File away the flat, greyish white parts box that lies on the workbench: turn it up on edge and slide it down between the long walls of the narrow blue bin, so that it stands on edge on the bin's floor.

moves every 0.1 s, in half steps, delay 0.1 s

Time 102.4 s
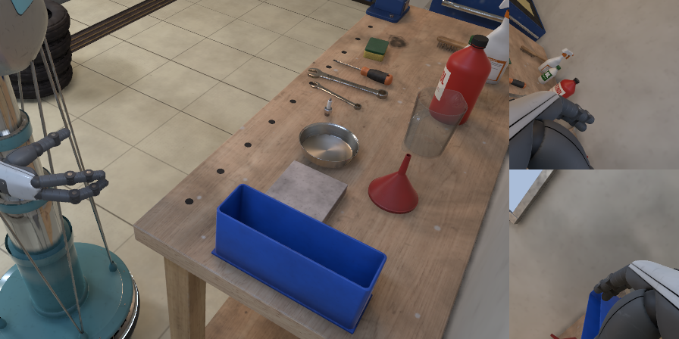C542 R443625389576502564564506424096t515488623i521606624m504606625e363571344 L485590499552494415416481450096t515512623i521394624m504394625e371604547

hold
R516496504494500502500t500506501i500494501m500494500 L500498500
R540490507487500506500t500511501i500489501m500488500 L499496502
R568484512478502511500t500511501i500488501m500488500 L500492506
R592480517471502515500t500512500i500488500m500488500 L498490509
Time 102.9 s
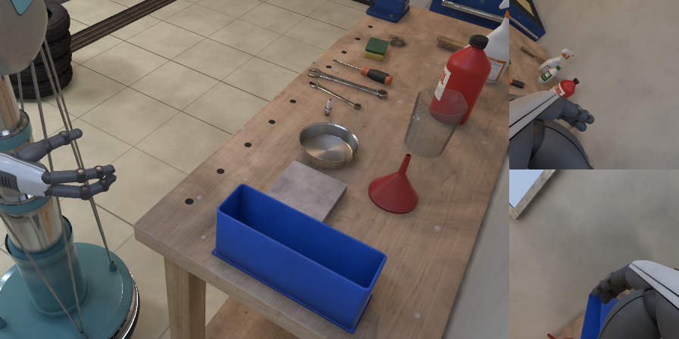C542 R451624390577510563564502423083t515498624i521595626m504596625e365571344 L485589499552494415416481450096t515512623i521394624m504394625e371604548

R606476521466502518500t500512500i500489500m500488500e531520499 L498486509
R609474523466500518500t500506500i500498500m500498500e549524498 L498486509
R609474523464500519500t501520499i500488499m500493499e570526496 L498488509
R609476523464500519500t500503500i500497500m500496500e591522492 L498488509
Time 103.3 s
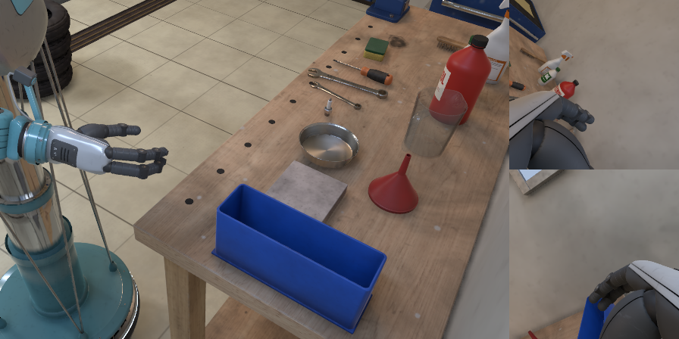C542 R473620395574535557563491423061t515510624i521585626m504588625e374576344 L484587501552494415416481450096t515512623i521394624m504394625e371603549

R607478523464500519500t501513499i500491500m500493500e610518493 L498488509
R607478523464500519500t499494500i500503500m500499500 L500486508
R608478521464502519500 L498486509
R608478521464502519500 L498486509
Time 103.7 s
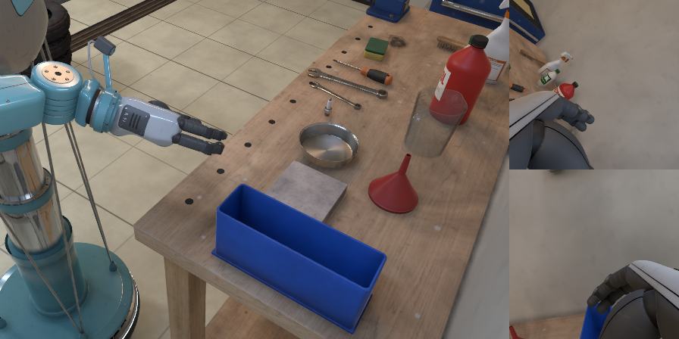C542 R493616399569554547565481426051t515516624i521581626m504582625e392579343 L484584503552494415416481450096t515512623i521394624m504394625e371603551

R591480519469500515500 L498488507
R565484515478500511500t500499500 L499492504
R545488512486500508500 L499496502
R541488513487500506500e510550557 L499496502
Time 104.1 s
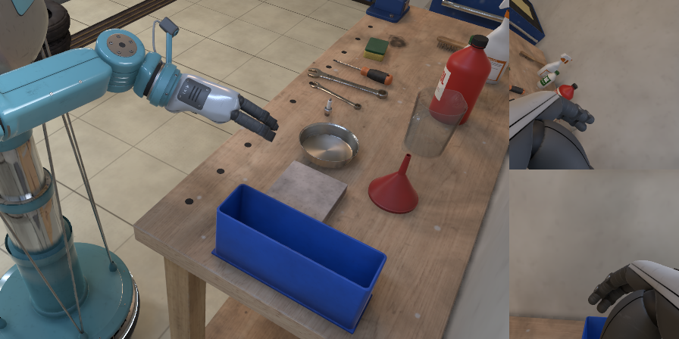C542 R511613402563570534567473430058t515511624i521583625m504583625e414583351 L484582504552494415416481450096t515512623i521394624m504394625e372603552

R543486512487500506500e475600609 L499496502
R546492508485500506500e472612654 L499494504
R567492510476502511500e527564638 L498492507
R592486517467502516500e592506594 L498488509
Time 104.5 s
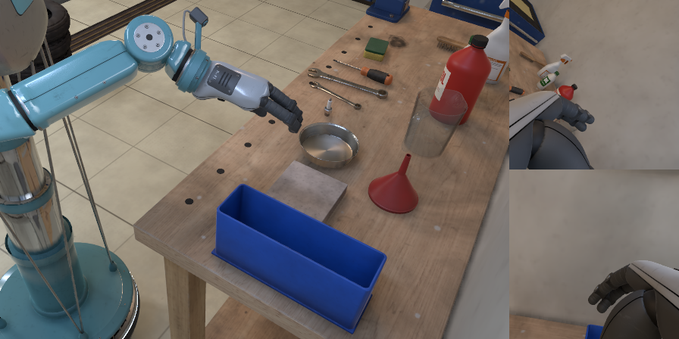C542 R522611404559577525568470434058t515511624i521583625m504583625e413601376 L483581505552494415416481450096t515512623i521394624m504394625e372602553

R611478522463502517500e623468566 L500488508
R613478523463502517500e617456574 L500488506
R611476524465502516500e608448598 L498486507
R605478526467500516500e599434598 L496488509
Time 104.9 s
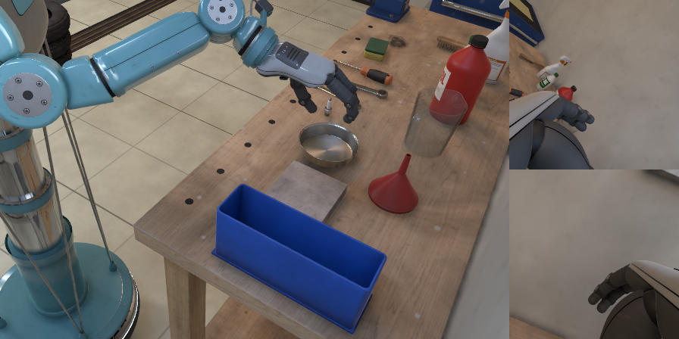C542 R545607408548588503572463442058t515511624i521583625m504583625e438592393 L483578506552494415416481450096t515512623i521394624m504394625e372601554

R592482523468500513500e589424576 L498488509
R582486518472502512500 L500490506
R572488512478502511500 L499492504
R553488510483500507500 L499494502
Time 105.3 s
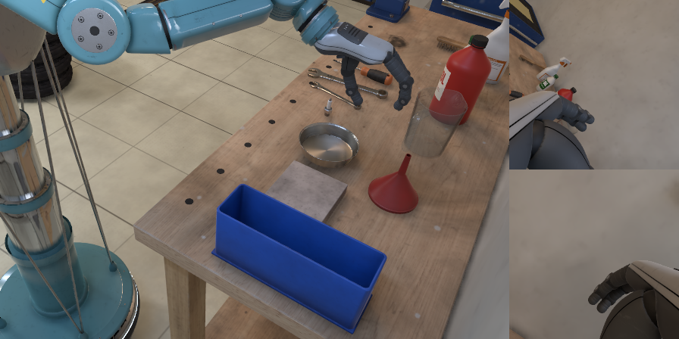C542 R563604412539591485576459449058t515511624i521583625m504583625e455574408 L483576508552494415416481450096t515512623i521394624m504394625e372601556

R538492510488500503500 L499496502
R531496506490500503500 L499496502
R520496503492500502500
hold
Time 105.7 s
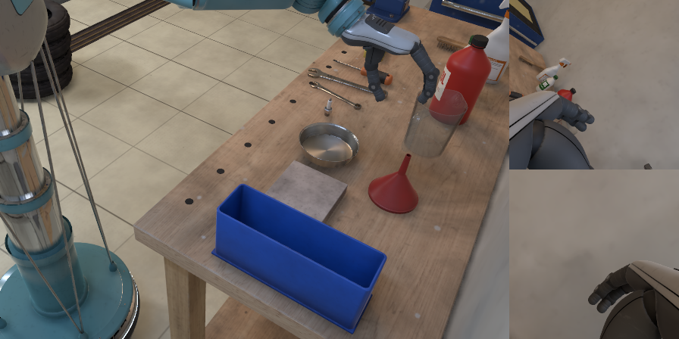C542 R569602413536591478577458453058t515511624i521583625m504583625e462556418 L483575509552494415416481450096t515512623i521394624m504394625e372600556

R499502498
hold
hold
hold
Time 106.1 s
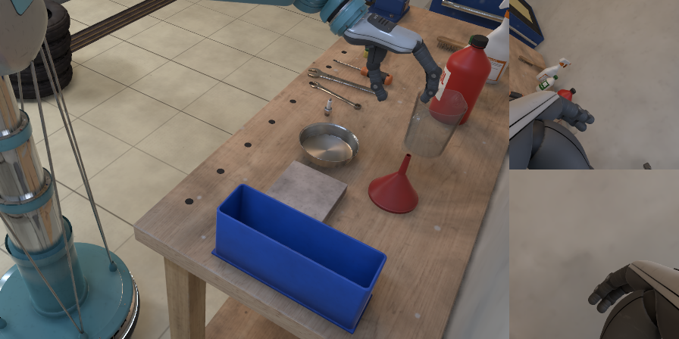C542 R569603413536591478577458453058t515511624i521583625m504583625e463555418 L483575509552494415416481450096t515512623i521394624m504394625e372600556

hold
R500506500e500506500 L500504500
R500514500e500516500 L500512500e500518492
R500522500e500528500 L500522500e499530488
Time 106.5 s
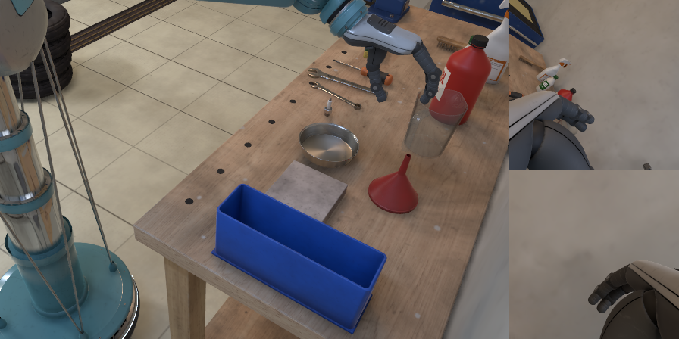C542 R569604413536591478577458453058t515511624i521583625m504583625e463556418 L483577509552494415416481450096t515512623i521394624m504394625e372602556

R500530500e498540501 L500532500e499538488
R500540500e498548501 L500540500e499544490
R501548502e501546502 L500546500e497548490
R501552502e504538505 L500552500e497550490
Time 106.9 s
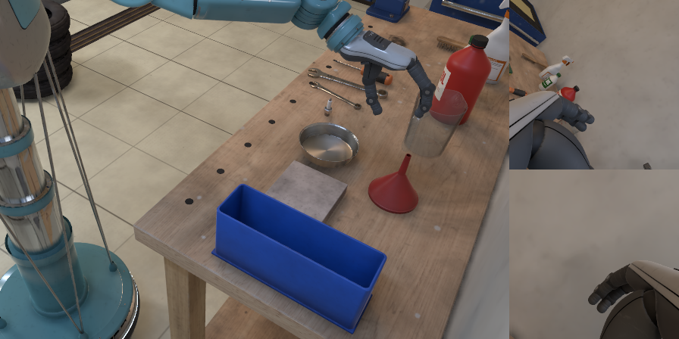C542 R569611413536591478577458453058t515511624i521583625m504583625e462563418 L483583509552494415416481450096t515512623i521394624m504394625e372608554

R502550499e501544504 L500552500e497548490
R500548500e498552501 L500548500e498548492
R500542500e498560499 L500540500e500544494
R500540500e498560499 L500540500e501544496
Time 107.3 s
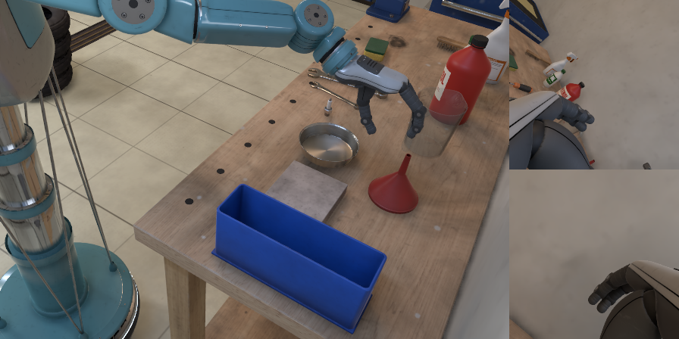C542 R569621413536591478577458453058t515511624i521583625m504583625e462573419 L483594509552494415416481450096t515512623i521394624m504394625e371618552

R500542500e498558501 L500542500e501544496
R500542500e499558502 L500542500e501546496
R500544500e499558502 L500542500e501546496
R500544500e499558502 L500542500e501546496
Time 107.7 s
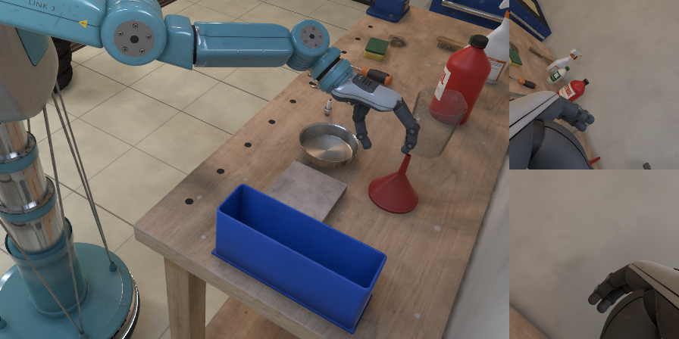C542 R569632413536591478577458452058t515511624i521583625m504583625e462588419 L483604509552494415416481450096t515512623i521394624m504394625e371630551

R500544500e499556502 L500544500e501546496
R500542500e499556502 L500542500e501546496
R500542500e499556502 L500540500e501544496
R500538500e499556504 L500540500e503544495
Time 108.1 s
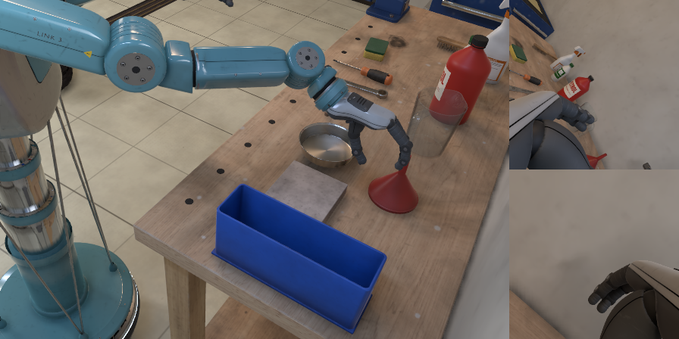C542 R569641413536591478577458453058t515511624i521583625m504583625e461600419 L483613509552494415416481450096t515512623i521394624m504394625e371639550

R500542500e499554504 L500542500e501544496
R500542500e499554504 L500542500e501544496
R500540500e499556504 L502540499e503544495
R500540500e499556504 L502542499e503544495
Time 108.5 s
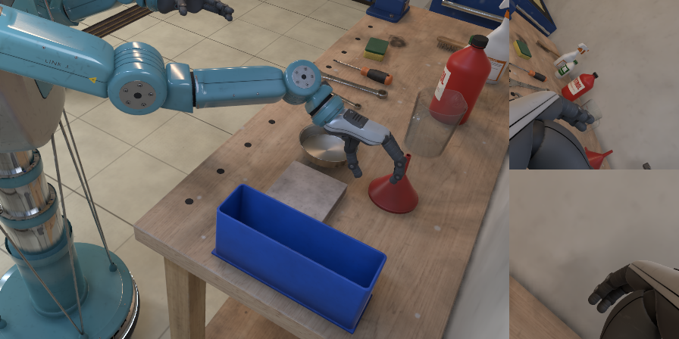C542 R569649413536591478577458453058t515511624i521583625m504583625e461612420 L483622509552494415416481450096t515512623i521394624m504394625e371649549

R500540500e499554504 L500540500e501544496
R500540500e500554506 L500540500e501544496
R500540500e500554506 L500540500e501544496
R500542500e500554506 L500540500e501544496
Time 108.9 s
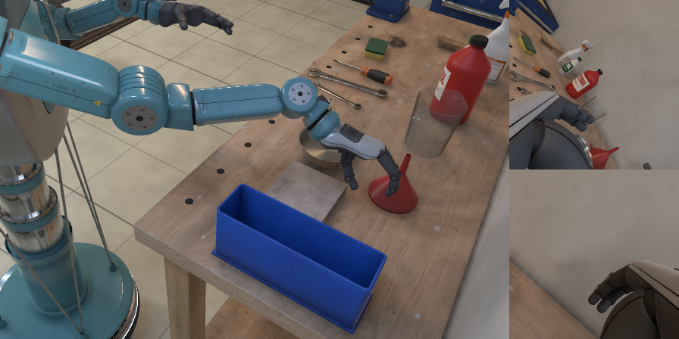C542 R569657413536591478577458453058t515511624i521583625m504583625e461621421 L483629509552494415416481450096t515512623i521394624m504394625e371656548

R500540500e500554506 L500540500e501544496
R500540500e500554506 L500540500e501544496
R500540500e500554508 L500540500e501544496
R500542500e500554508 L500540500e501544496
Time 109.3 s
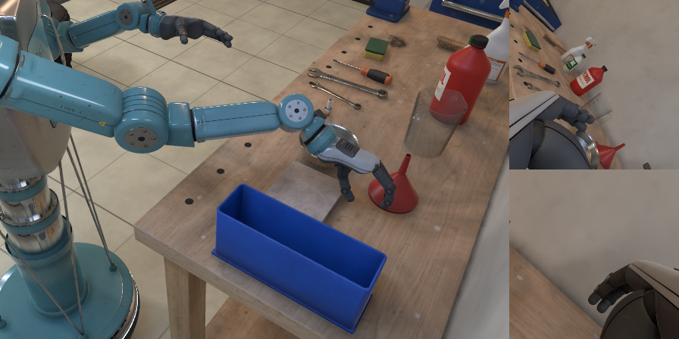C542 R569666413536591478577458453058t515511624i521583625m504583625e460635423 L483639509552494415416481450096t515512623i521394624m504394625e371667547

R500538500e500554508 L500538500e502546493
R499532498e501554510 L498532501e504546493
R498522501e499548511 L498524501e506540492
R498512501e500530508 L500514500e504526493
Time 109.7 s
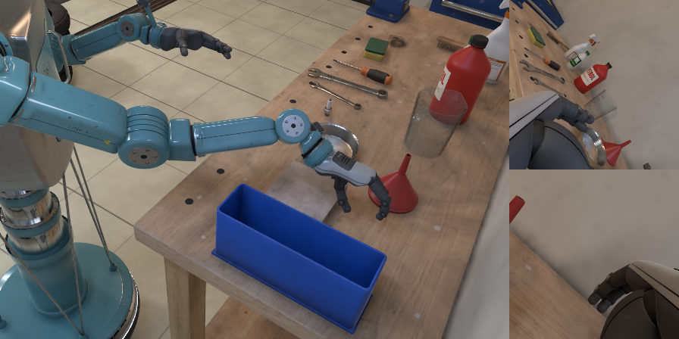C542 R569673413536591478577458453058t515511624i521583625m504583625e460646425 L483646509552494415416481450096t515512623i521394624m504394625e372677545

Re501510504 Le503510495
hold
hold
hold
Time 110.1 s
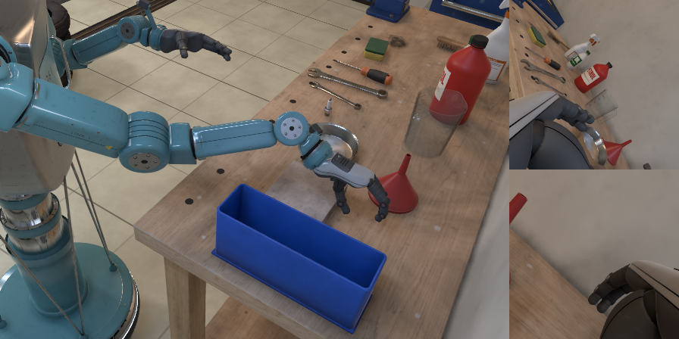C542 R569673413536591478577458452058t515511624i521583625m504583625e460648425 L483646509552494415416481450096t515512623i521394624m504394625e372678545

R499518502
R493532504e496514485
R482544511e488526479
R471546517e479534479
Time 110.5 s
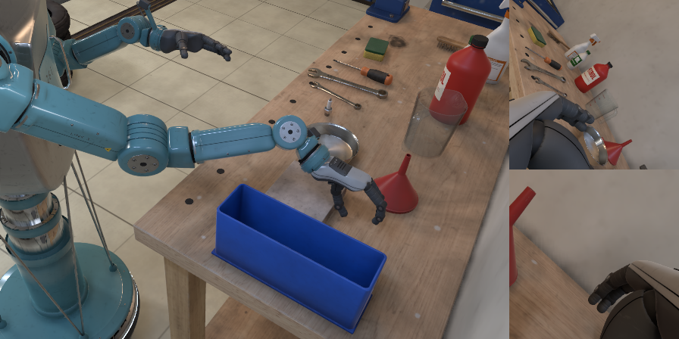C542 R567679414536591478577457453058t515511624i521583625m504583625e459650423 L483646509552494415416481450096t515512623i521394624m504394625e372678545

R459532524e470542484
R451514531e465544487
R444512535501502502500t500496500e462544492
R442510536t500493500e464538492 L500500500
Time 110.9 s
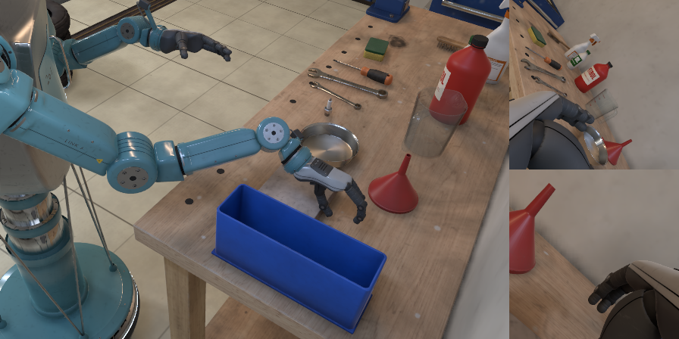C542 R559682419537590478577457452053t515516624i521583625m504583625e454657420 L483646509552494415416481450096t515512623i521394624m504394625e372678545

R442510536501500502500t501492500e462534497 L500500500
R444510535t501490500e459532503
R444510535t501489500e466528497
R444510535t500488500e467526495
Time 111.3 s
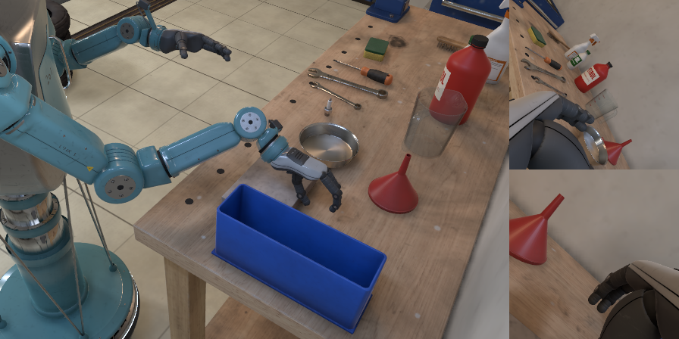C542 R547682427536591478577458452053t515515624i521583625m504583625e445665419 L483646509552494415416481450096t515512623i521394624m504394625e372678545

R444510535e467524495
R442510536t500488499e472520491
R442510536e471518494
R444510535t500489499e469518501
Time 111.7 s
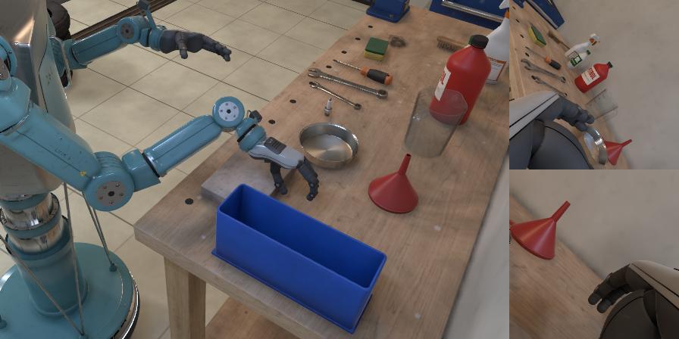C542 R535681434536591478577458452057t515512624i521583625m504583625e439669418 L483646509552494415416481450096t515512623i521394624m504394625e372678545

R442510536t500489499e474516497
R442512536e477514494
R444512535
R445512535
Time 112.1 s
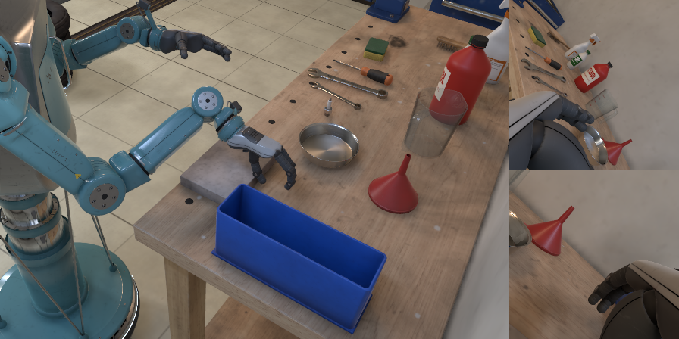C542 R525681440536591479577458452058t515511624i521583625m504583625e436671417 L483646509552494415416481450096t515512623i521394624m504394625e372678545

R454512528t500489500e476512505
R466508518498500499500e488508495
R480490510498496492500e501504481
R488468508496492485500e501502475
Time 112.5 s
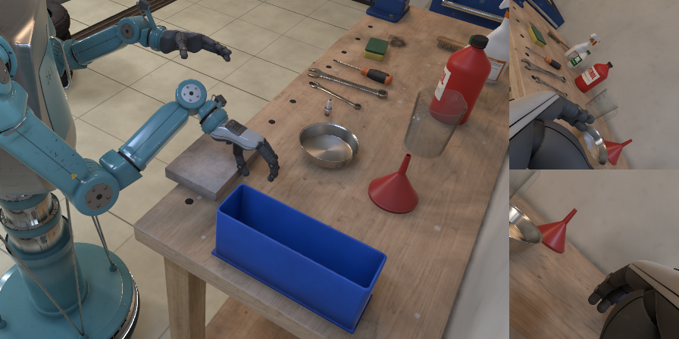C542 R517681446537590479577457453064t515504624i521583625m504583625e432673417 L483646509552494415416481450096t515512623i521394624m504394625e372678545

R480450510495490474500t500500499e492506473
R464448519495486468500t500507500
R439466532494484466500t500508500
R420484546494484466500t500506500
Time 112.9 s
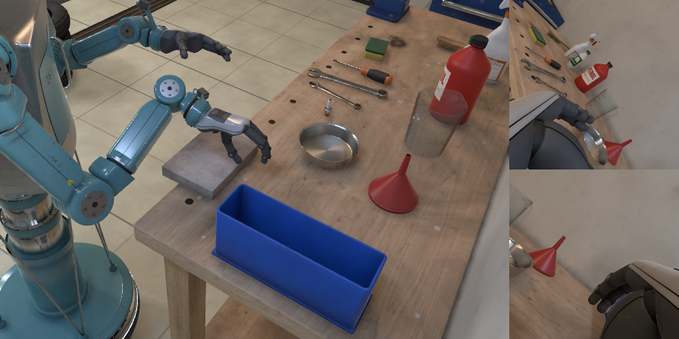C542 R512672449554581480572442460063t515505624i521583625m504583625e430675413 L483646509552494415416481450096t515512623i521394624m504394625e372678545

R409496551495484468500
R407500552495482468500
R407502552494482466500
R409504553496484466500e465508487
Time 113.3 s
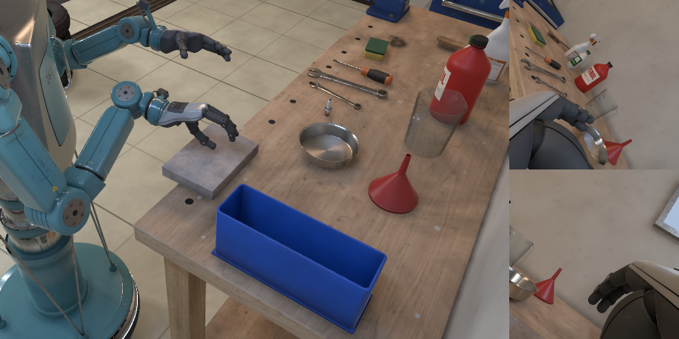C542 R491670461577563486558423473059t515509624i521583625m504583625e416679408 L483646509552494415416481450096t515512623i521394624m504394625e372678545

R414510550497484468500e474504489
R423518543495484468500e478504490
R442536529495484468500e489502482
R463556517495484468500
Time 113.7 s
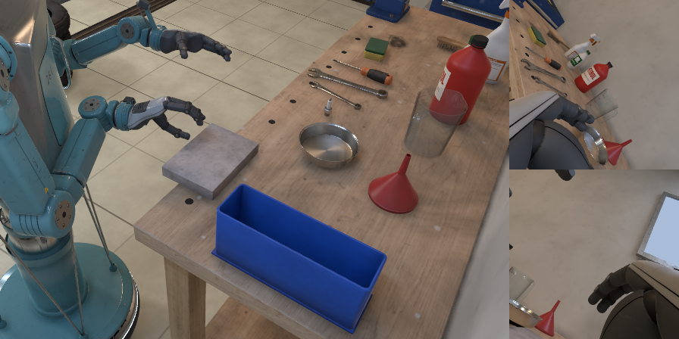C542 R475673470590542495541411481059t515509624i521583625m504583625e412680405 L483646509552494415416481450096t515512623i521394624m504394625e372678545

R485570504494482466500
R499572496495484468500
R508558491497488476500
R510536491497490484500
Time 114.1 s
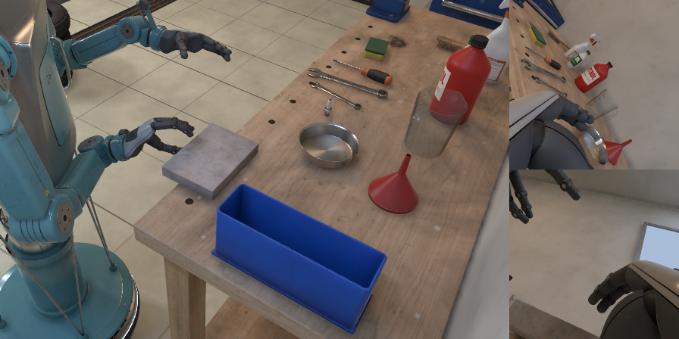C542 R474686471598521504521403488059t515509624i521583625m504583625e414680402 L483646509552494415416481450096t515512623i521394624m504394625e372678545

R507518494500494492500
hold
hold
hold
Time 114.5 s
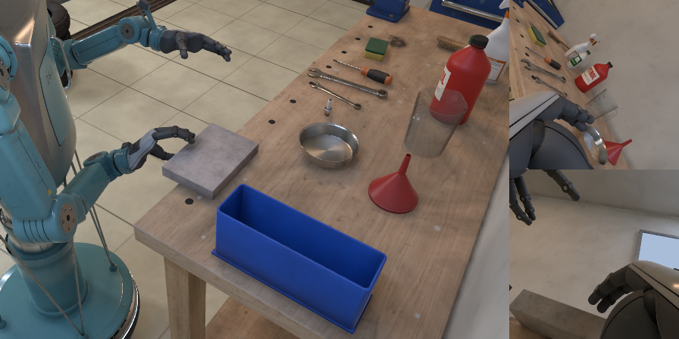C542 R475688470598517507518402488059t515509624i521583625m504583625e415679402 L483646509552494415416481450096t515512623i521394624m504394625e372678545

R507500496498500501500t500506500i500495500m500495500
R514502492498498501500
R516502491498496501500t500506500i500495500m500495500
R514502492500496500500t500504500i500495500m500495500
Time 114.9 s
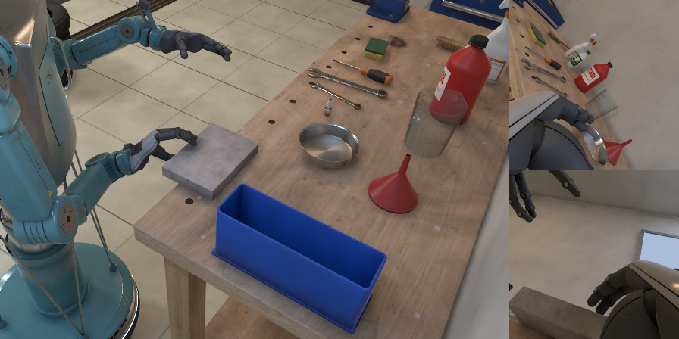C542 R477688469598517508518402490049t516515624i521579625m504579625e416679400 L483646509552494415416481450096t515512623i521394624m504394625e372678545

R509500495t500504500i500495500m500495500
Ri500495500m500496500
Rt500503500i500495500m500496500
Rt500503500i500495500m500496500
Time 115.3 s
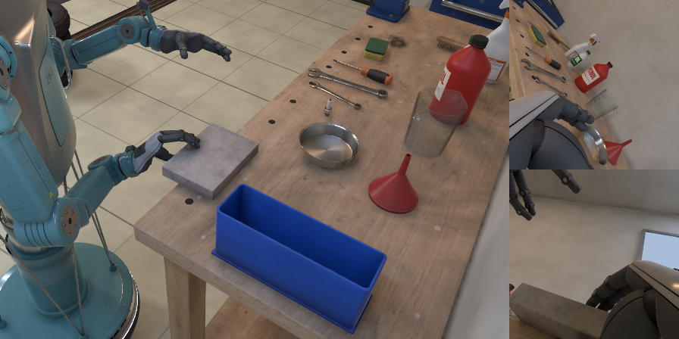C542 R478688468598517509518402490040t516518624i521573625m504573625e417679399 L483646509552494415416481450096t515512623i521394624m504394625e372678545

Rt499504500i500495500m500496500
Ri500495500m500496500
Rt500504500i500495500m500496500
Ri500495500m500501500
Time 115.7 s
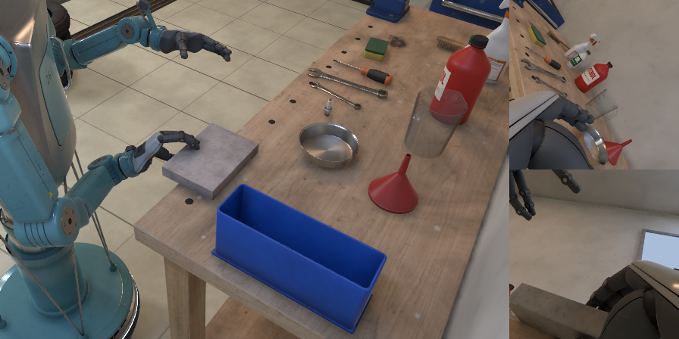C542 R478688468598517509518402490031t515522624i521568626m504569625e417679399 L483646509552494415416481450096t515512623i521394624m504394625e372678545

R500502500t500504501i500501500
Ri500501500
Rt500502500i500495499m500498500
Rt501509497i500489497m500495499
Rt502517495i499484496m500492498
Rt502519494i499484495
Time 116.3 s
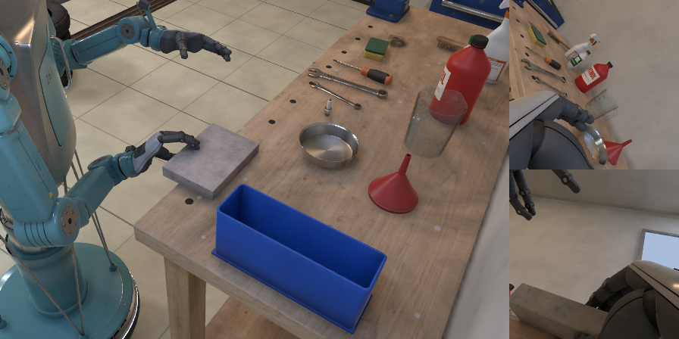C542 R478688468598517509518402490026t515526624i521566625m504569625e417679399 L483646509552494415416481450096t515512623i521394624m504394625e372678545

R500502500500498500500t502519495i499484496m500493498
Rt502519494
Ri499484495
R500502500
hold
R500500500
R502484499501500504500
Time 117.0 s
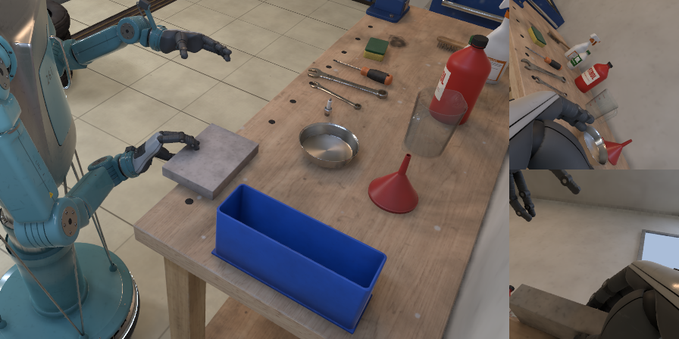C542 R478688468598517510518402490026t515526624i521566626m504568625e417679399 L483646509552494415416481450096t515512623i521394624m504394625e372678545

R501464498505500509500
R505440496508502512500
R507424496511502516500
R509412495511506516500
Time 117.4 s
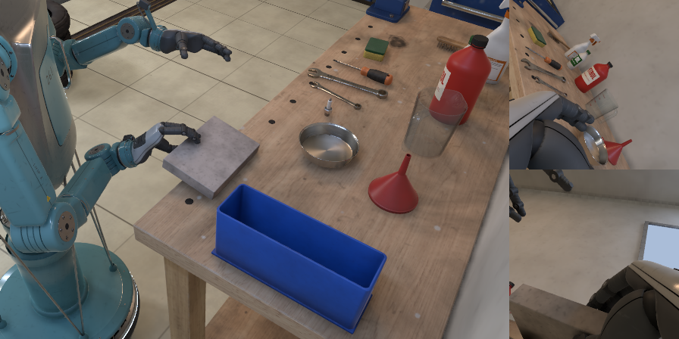C542 R479680468597524510525404486025t516526624i520565625m504566625e416678396 L483646509552494415416481450096t515512623i521394624m504394625e372678545

R511408495511510516500e500500508
R513408494513518517500t498519495m500497499e502504535
R515408494515526516500e499506561
R516412489515532516500e499504577
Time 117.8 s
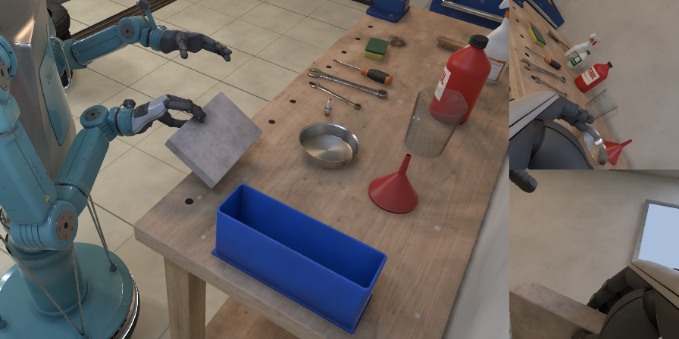C542 R482660466592538501537411472024t517526624i520565626m504565624e415679402 L483646509552494415416481450096t515512623i521394624m504394625e372678545

R518418484515532515500
R522426475515532515500
R525430466517532514500e534486567
R531434456518532513500e570474548
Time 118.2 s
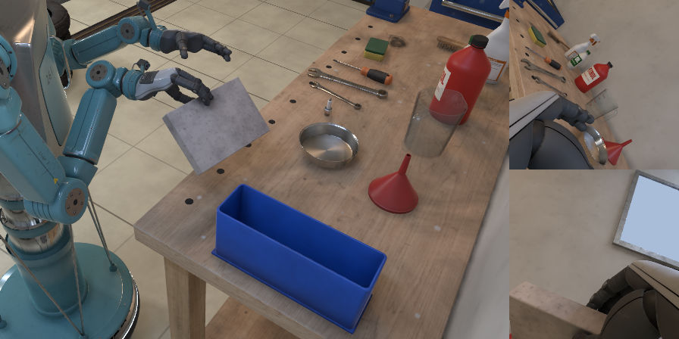C542 R486644460585550485538421453025t516526624i520565626m504566625e418678418 L483646509552494415416481450096t515512623i521394624m504394625e372678545

R537438450518530511500e596462528
R542442442518530511500e594456516
R545446433519532509500e582456511
R549450425521532508500e562462513
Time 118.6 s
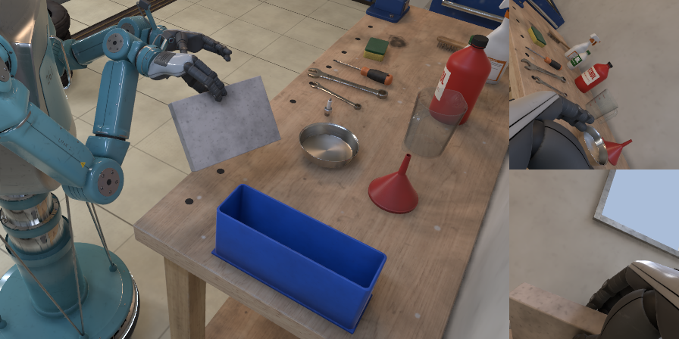C542 R494633447576560475532432434025t516526624i520565626m504566625e437669423 L483646509552494415416481450096t515512623i521394624m504394625e372678545

R552454422521532508500e546466516
R556458419521532507500t499520494e538468516
R557462417520532505500e539466512
R558468414520532503500e543464504
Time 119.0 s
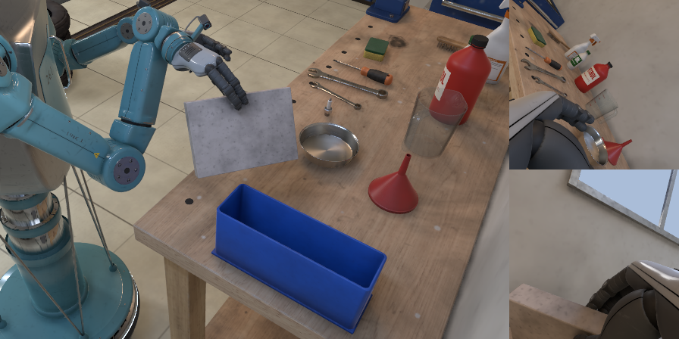C542 R506625430565569469518446418025t514526624i520565626m504566625e446662426 L483646509552494415416481450096t515512623i521394624m504394625e372678545

R558472412521532502500
R558476412521532500500
R557480415520532498500
R554484420522532498500
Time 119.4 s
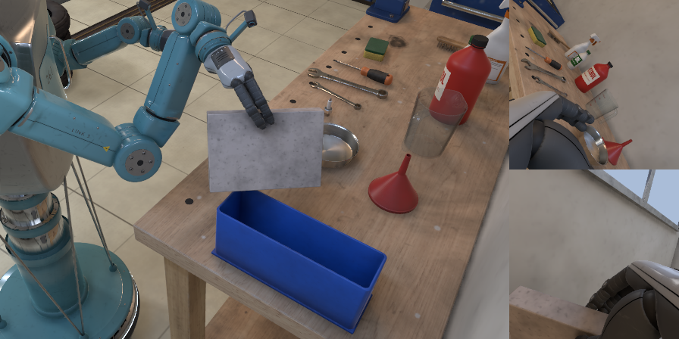C542 R518620412556576467499461408025t513526624i520565626m504567625e456653426 L483646509552494415416481450096t515512623i521394624m504394625e372678545

R551488423522532496500
R546490430522530496500
R544494435521530494500
R538496443521532492500t503519495
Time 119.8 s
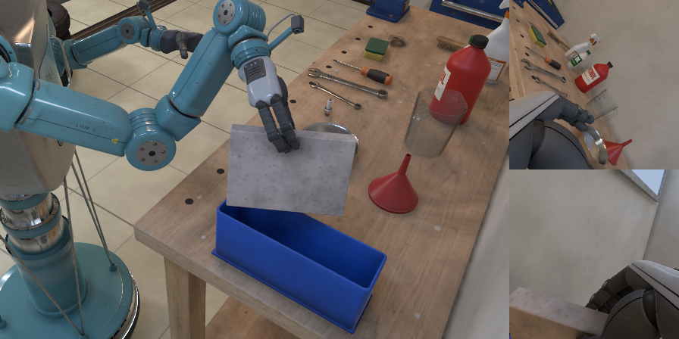C542 R527619397551580469477478405025t512526624i520565626m504567625e464642424 L483646509552494415416481450096t515512623i521394624m504394625e372678545

R532496451521532492500
R524496462520532490500
R517496472518530491500e519454507
R510496483514524492500e512464513
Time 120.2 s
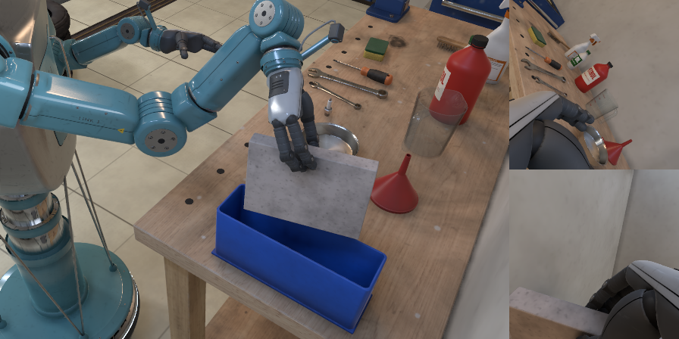C542 R533619389549582469457492410025t513526624i520565626m504567625e468634423 L483646509552494415416481450096t515512623i521394624m504394625e372678545

R505496490510516493500e507474510
R503496495505510496500
Rt504519495i500485495
hold
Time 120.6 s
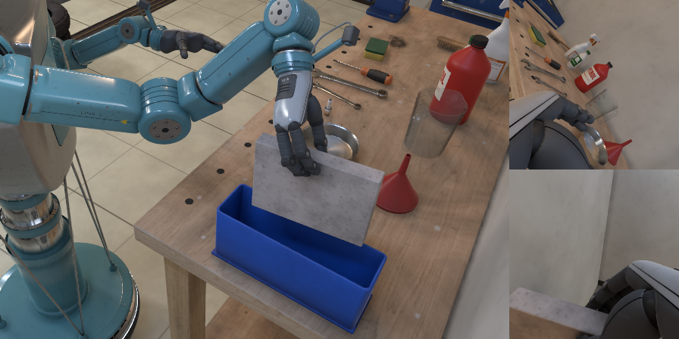C542 R534619387548582470447500415025t513526624i520565626m504567625e470628425 L483646509552494415416481450096t515512623i521394624m504394625e372678545

hold
R499514502502504501500
R499534502505510503500
R501560504507512504500
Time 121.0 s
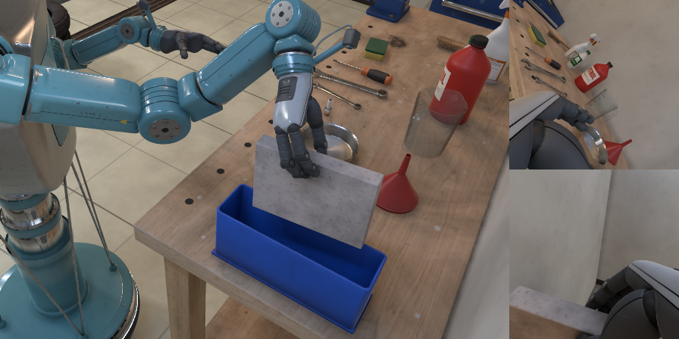C542 R534623387546583469444501417025t513526624i521565626m504567625e470629425 L483646509552494415416481450096t515512623i521394624m504394625e372678545

R501576502505510503500
R501586502502506501500e484544494
R500586500t505519494e482552482
R500588500e481552476
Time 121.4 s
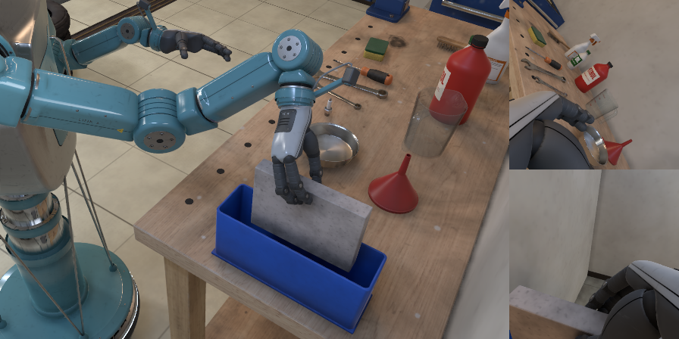C542 R534640387543585469440502420025t514526624i521565626m504567625e467637424 L483646509552494415416481450096t515512623i521394624m504394625e372678545

R498584501e479546483
R498566501e483532492
R498546501
R498528501
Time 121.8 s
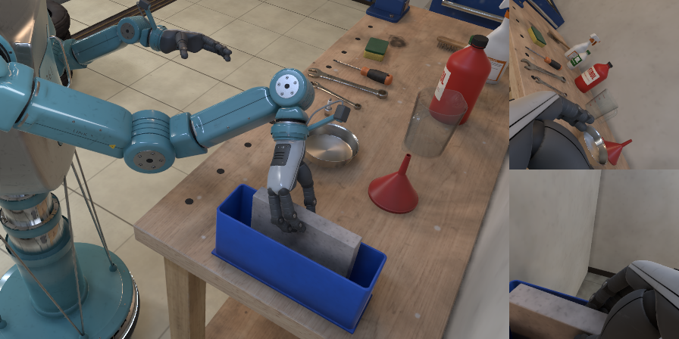C542 R534655387543585469440502420025t515526624i521565626m504567625e463645422 L483646509552494415416481450096t515512623i521394624m504394625e372678545

R501518502e498508492
R501508502
R498504501
R498500501
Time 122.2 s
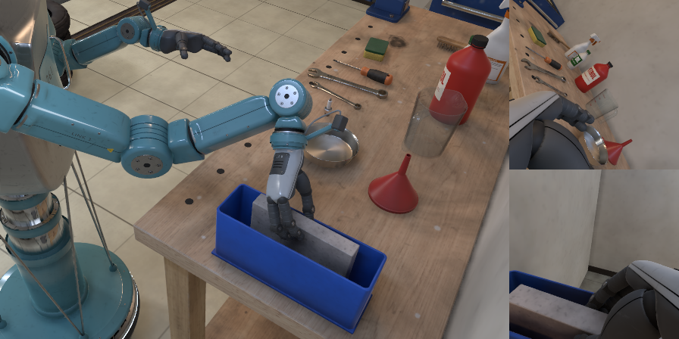C542 R534658387543585469440502420025t515526624i521565626m504567625e462647421 L483646509552494415416481450096t515512623i521394624m504394625e372678545

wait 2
R500502500t501510498i500492498m500498499
Rt499500500i500499500m500500501
Rt500499500i500501500m500501500
Rt500499500i500502500m500502500
Rt500498500i500502500m500503500
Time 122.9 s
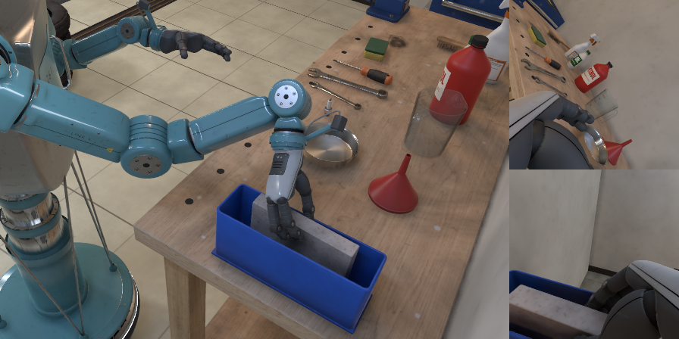C542 R534658387544585469440502420027t515525624i521566626m504567625e462647421 L483646509552494415416481450096t515512623i521394624m504394625e372678545

R500500500t500497500i500503500m500503500
hold
Rt500496500
Rt500496500
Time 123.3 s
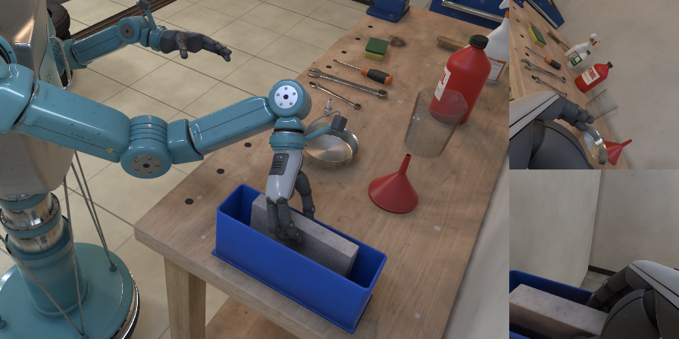C542 R534658387544585469440502420032t515524624i521570626m504571625e462647421 L483646509552494415416481450096t515512623i521394624m504394625e372678545

Rt500496500
R500494500t499495500
R500484500
R501470502
R500460500
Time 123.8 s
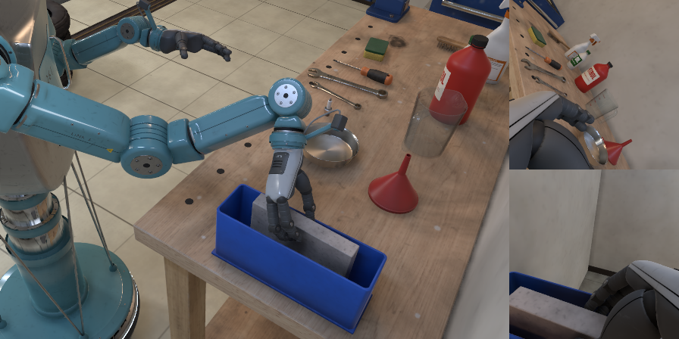C542 R534656387544585469440502420036t515519624i521570626m504571625e463645421 L483646509552494415416481450096t515512623i521394624m504394625e372678545

R500464500t500502501i500502500
R499480498t500503500
Rt501503500m500501500
R500500500
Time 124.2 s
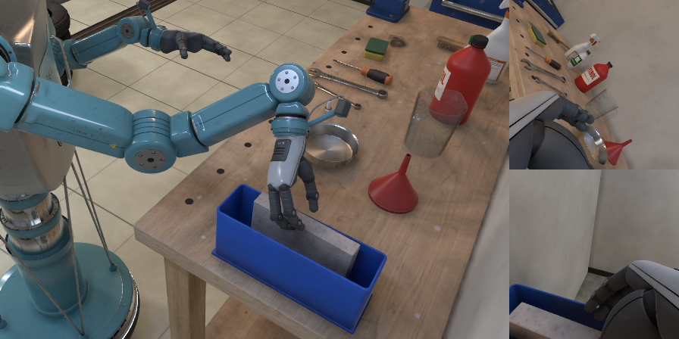C542 R534650387544585469440502420036t515521624i521571626m504571625e464643421 L483646509552494415416481450096t515512623i521394624m504394625e372678545

hold
R499492502t500495500i500506499m500506500
R497474503t500489500i500511499m500512500e505488511
R493452506t500484500i500516499m500516500e509476522
R490434507t500486500i500514500m500514500e509466533
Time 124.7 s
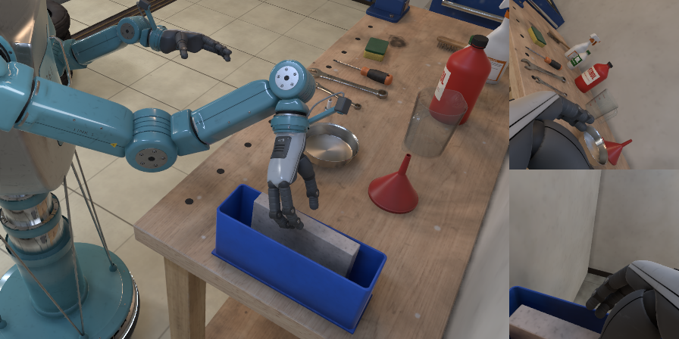C542 R534648388544585469440502420045t515517624i521577625m504577625e464642422 L483646509552494415416481450096t515512623i521394624m504394625e372678545

R486422510e513458536
R486420510e512454534
R488430510e510456528
R492446507e507464519
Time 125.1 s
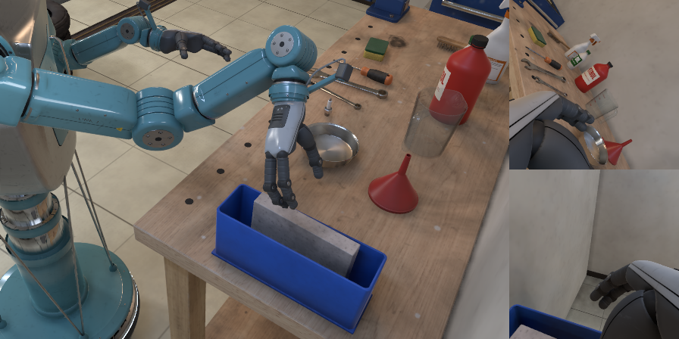C542 R531633389544585470440502420072t515504624i521591625m504591625e466634429 L483646509552494415416481450096t515512623i521394624m504394625e372678545

R495468504e505478511
R498486501500502500500
hold
hold
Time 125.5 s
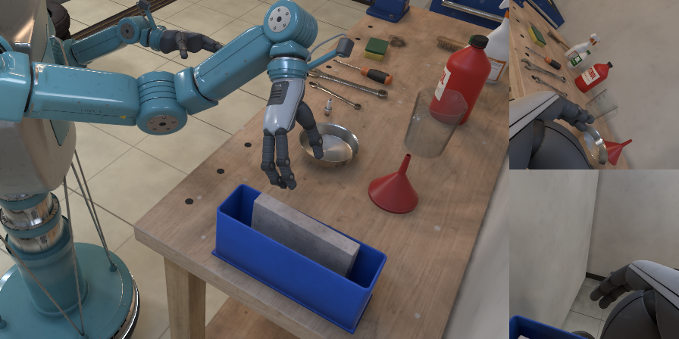C542 R530625390543585469440502420073t515503624i521591625m504591625e468629431 L483646509552494415416481450096t515512623i521394624m504394625e372678545

hold
hold
hold
hold
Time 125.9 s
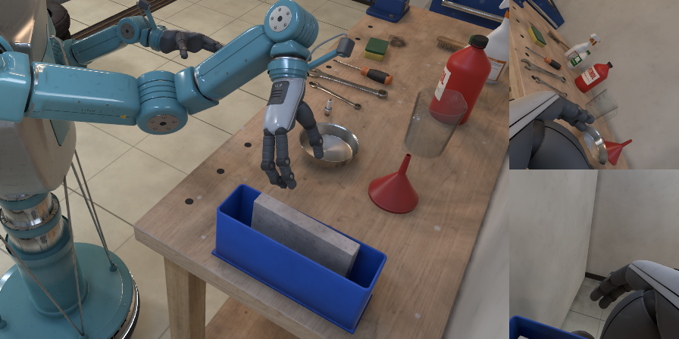C542 R530625390543585469439502420073t515503624i521591625m504591625e468629431 L483646509552494415416481450096t515512623i521394624m504394625e372678545

hold
hold
hold
hold
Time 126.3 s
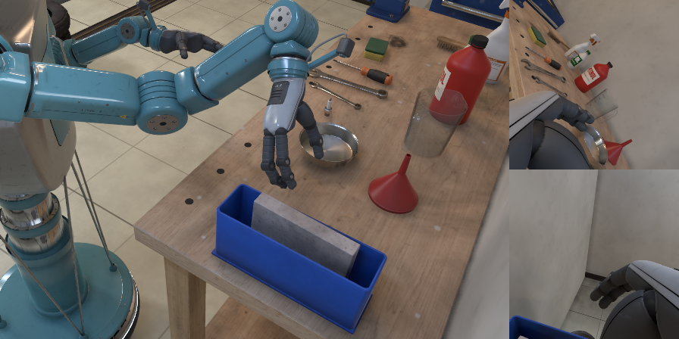C542 R530625390543585469439502420073t515503624i521591625m504591625e468629431 L483646509552494415416481450096t515512623i521394624m504394625e372678545

done
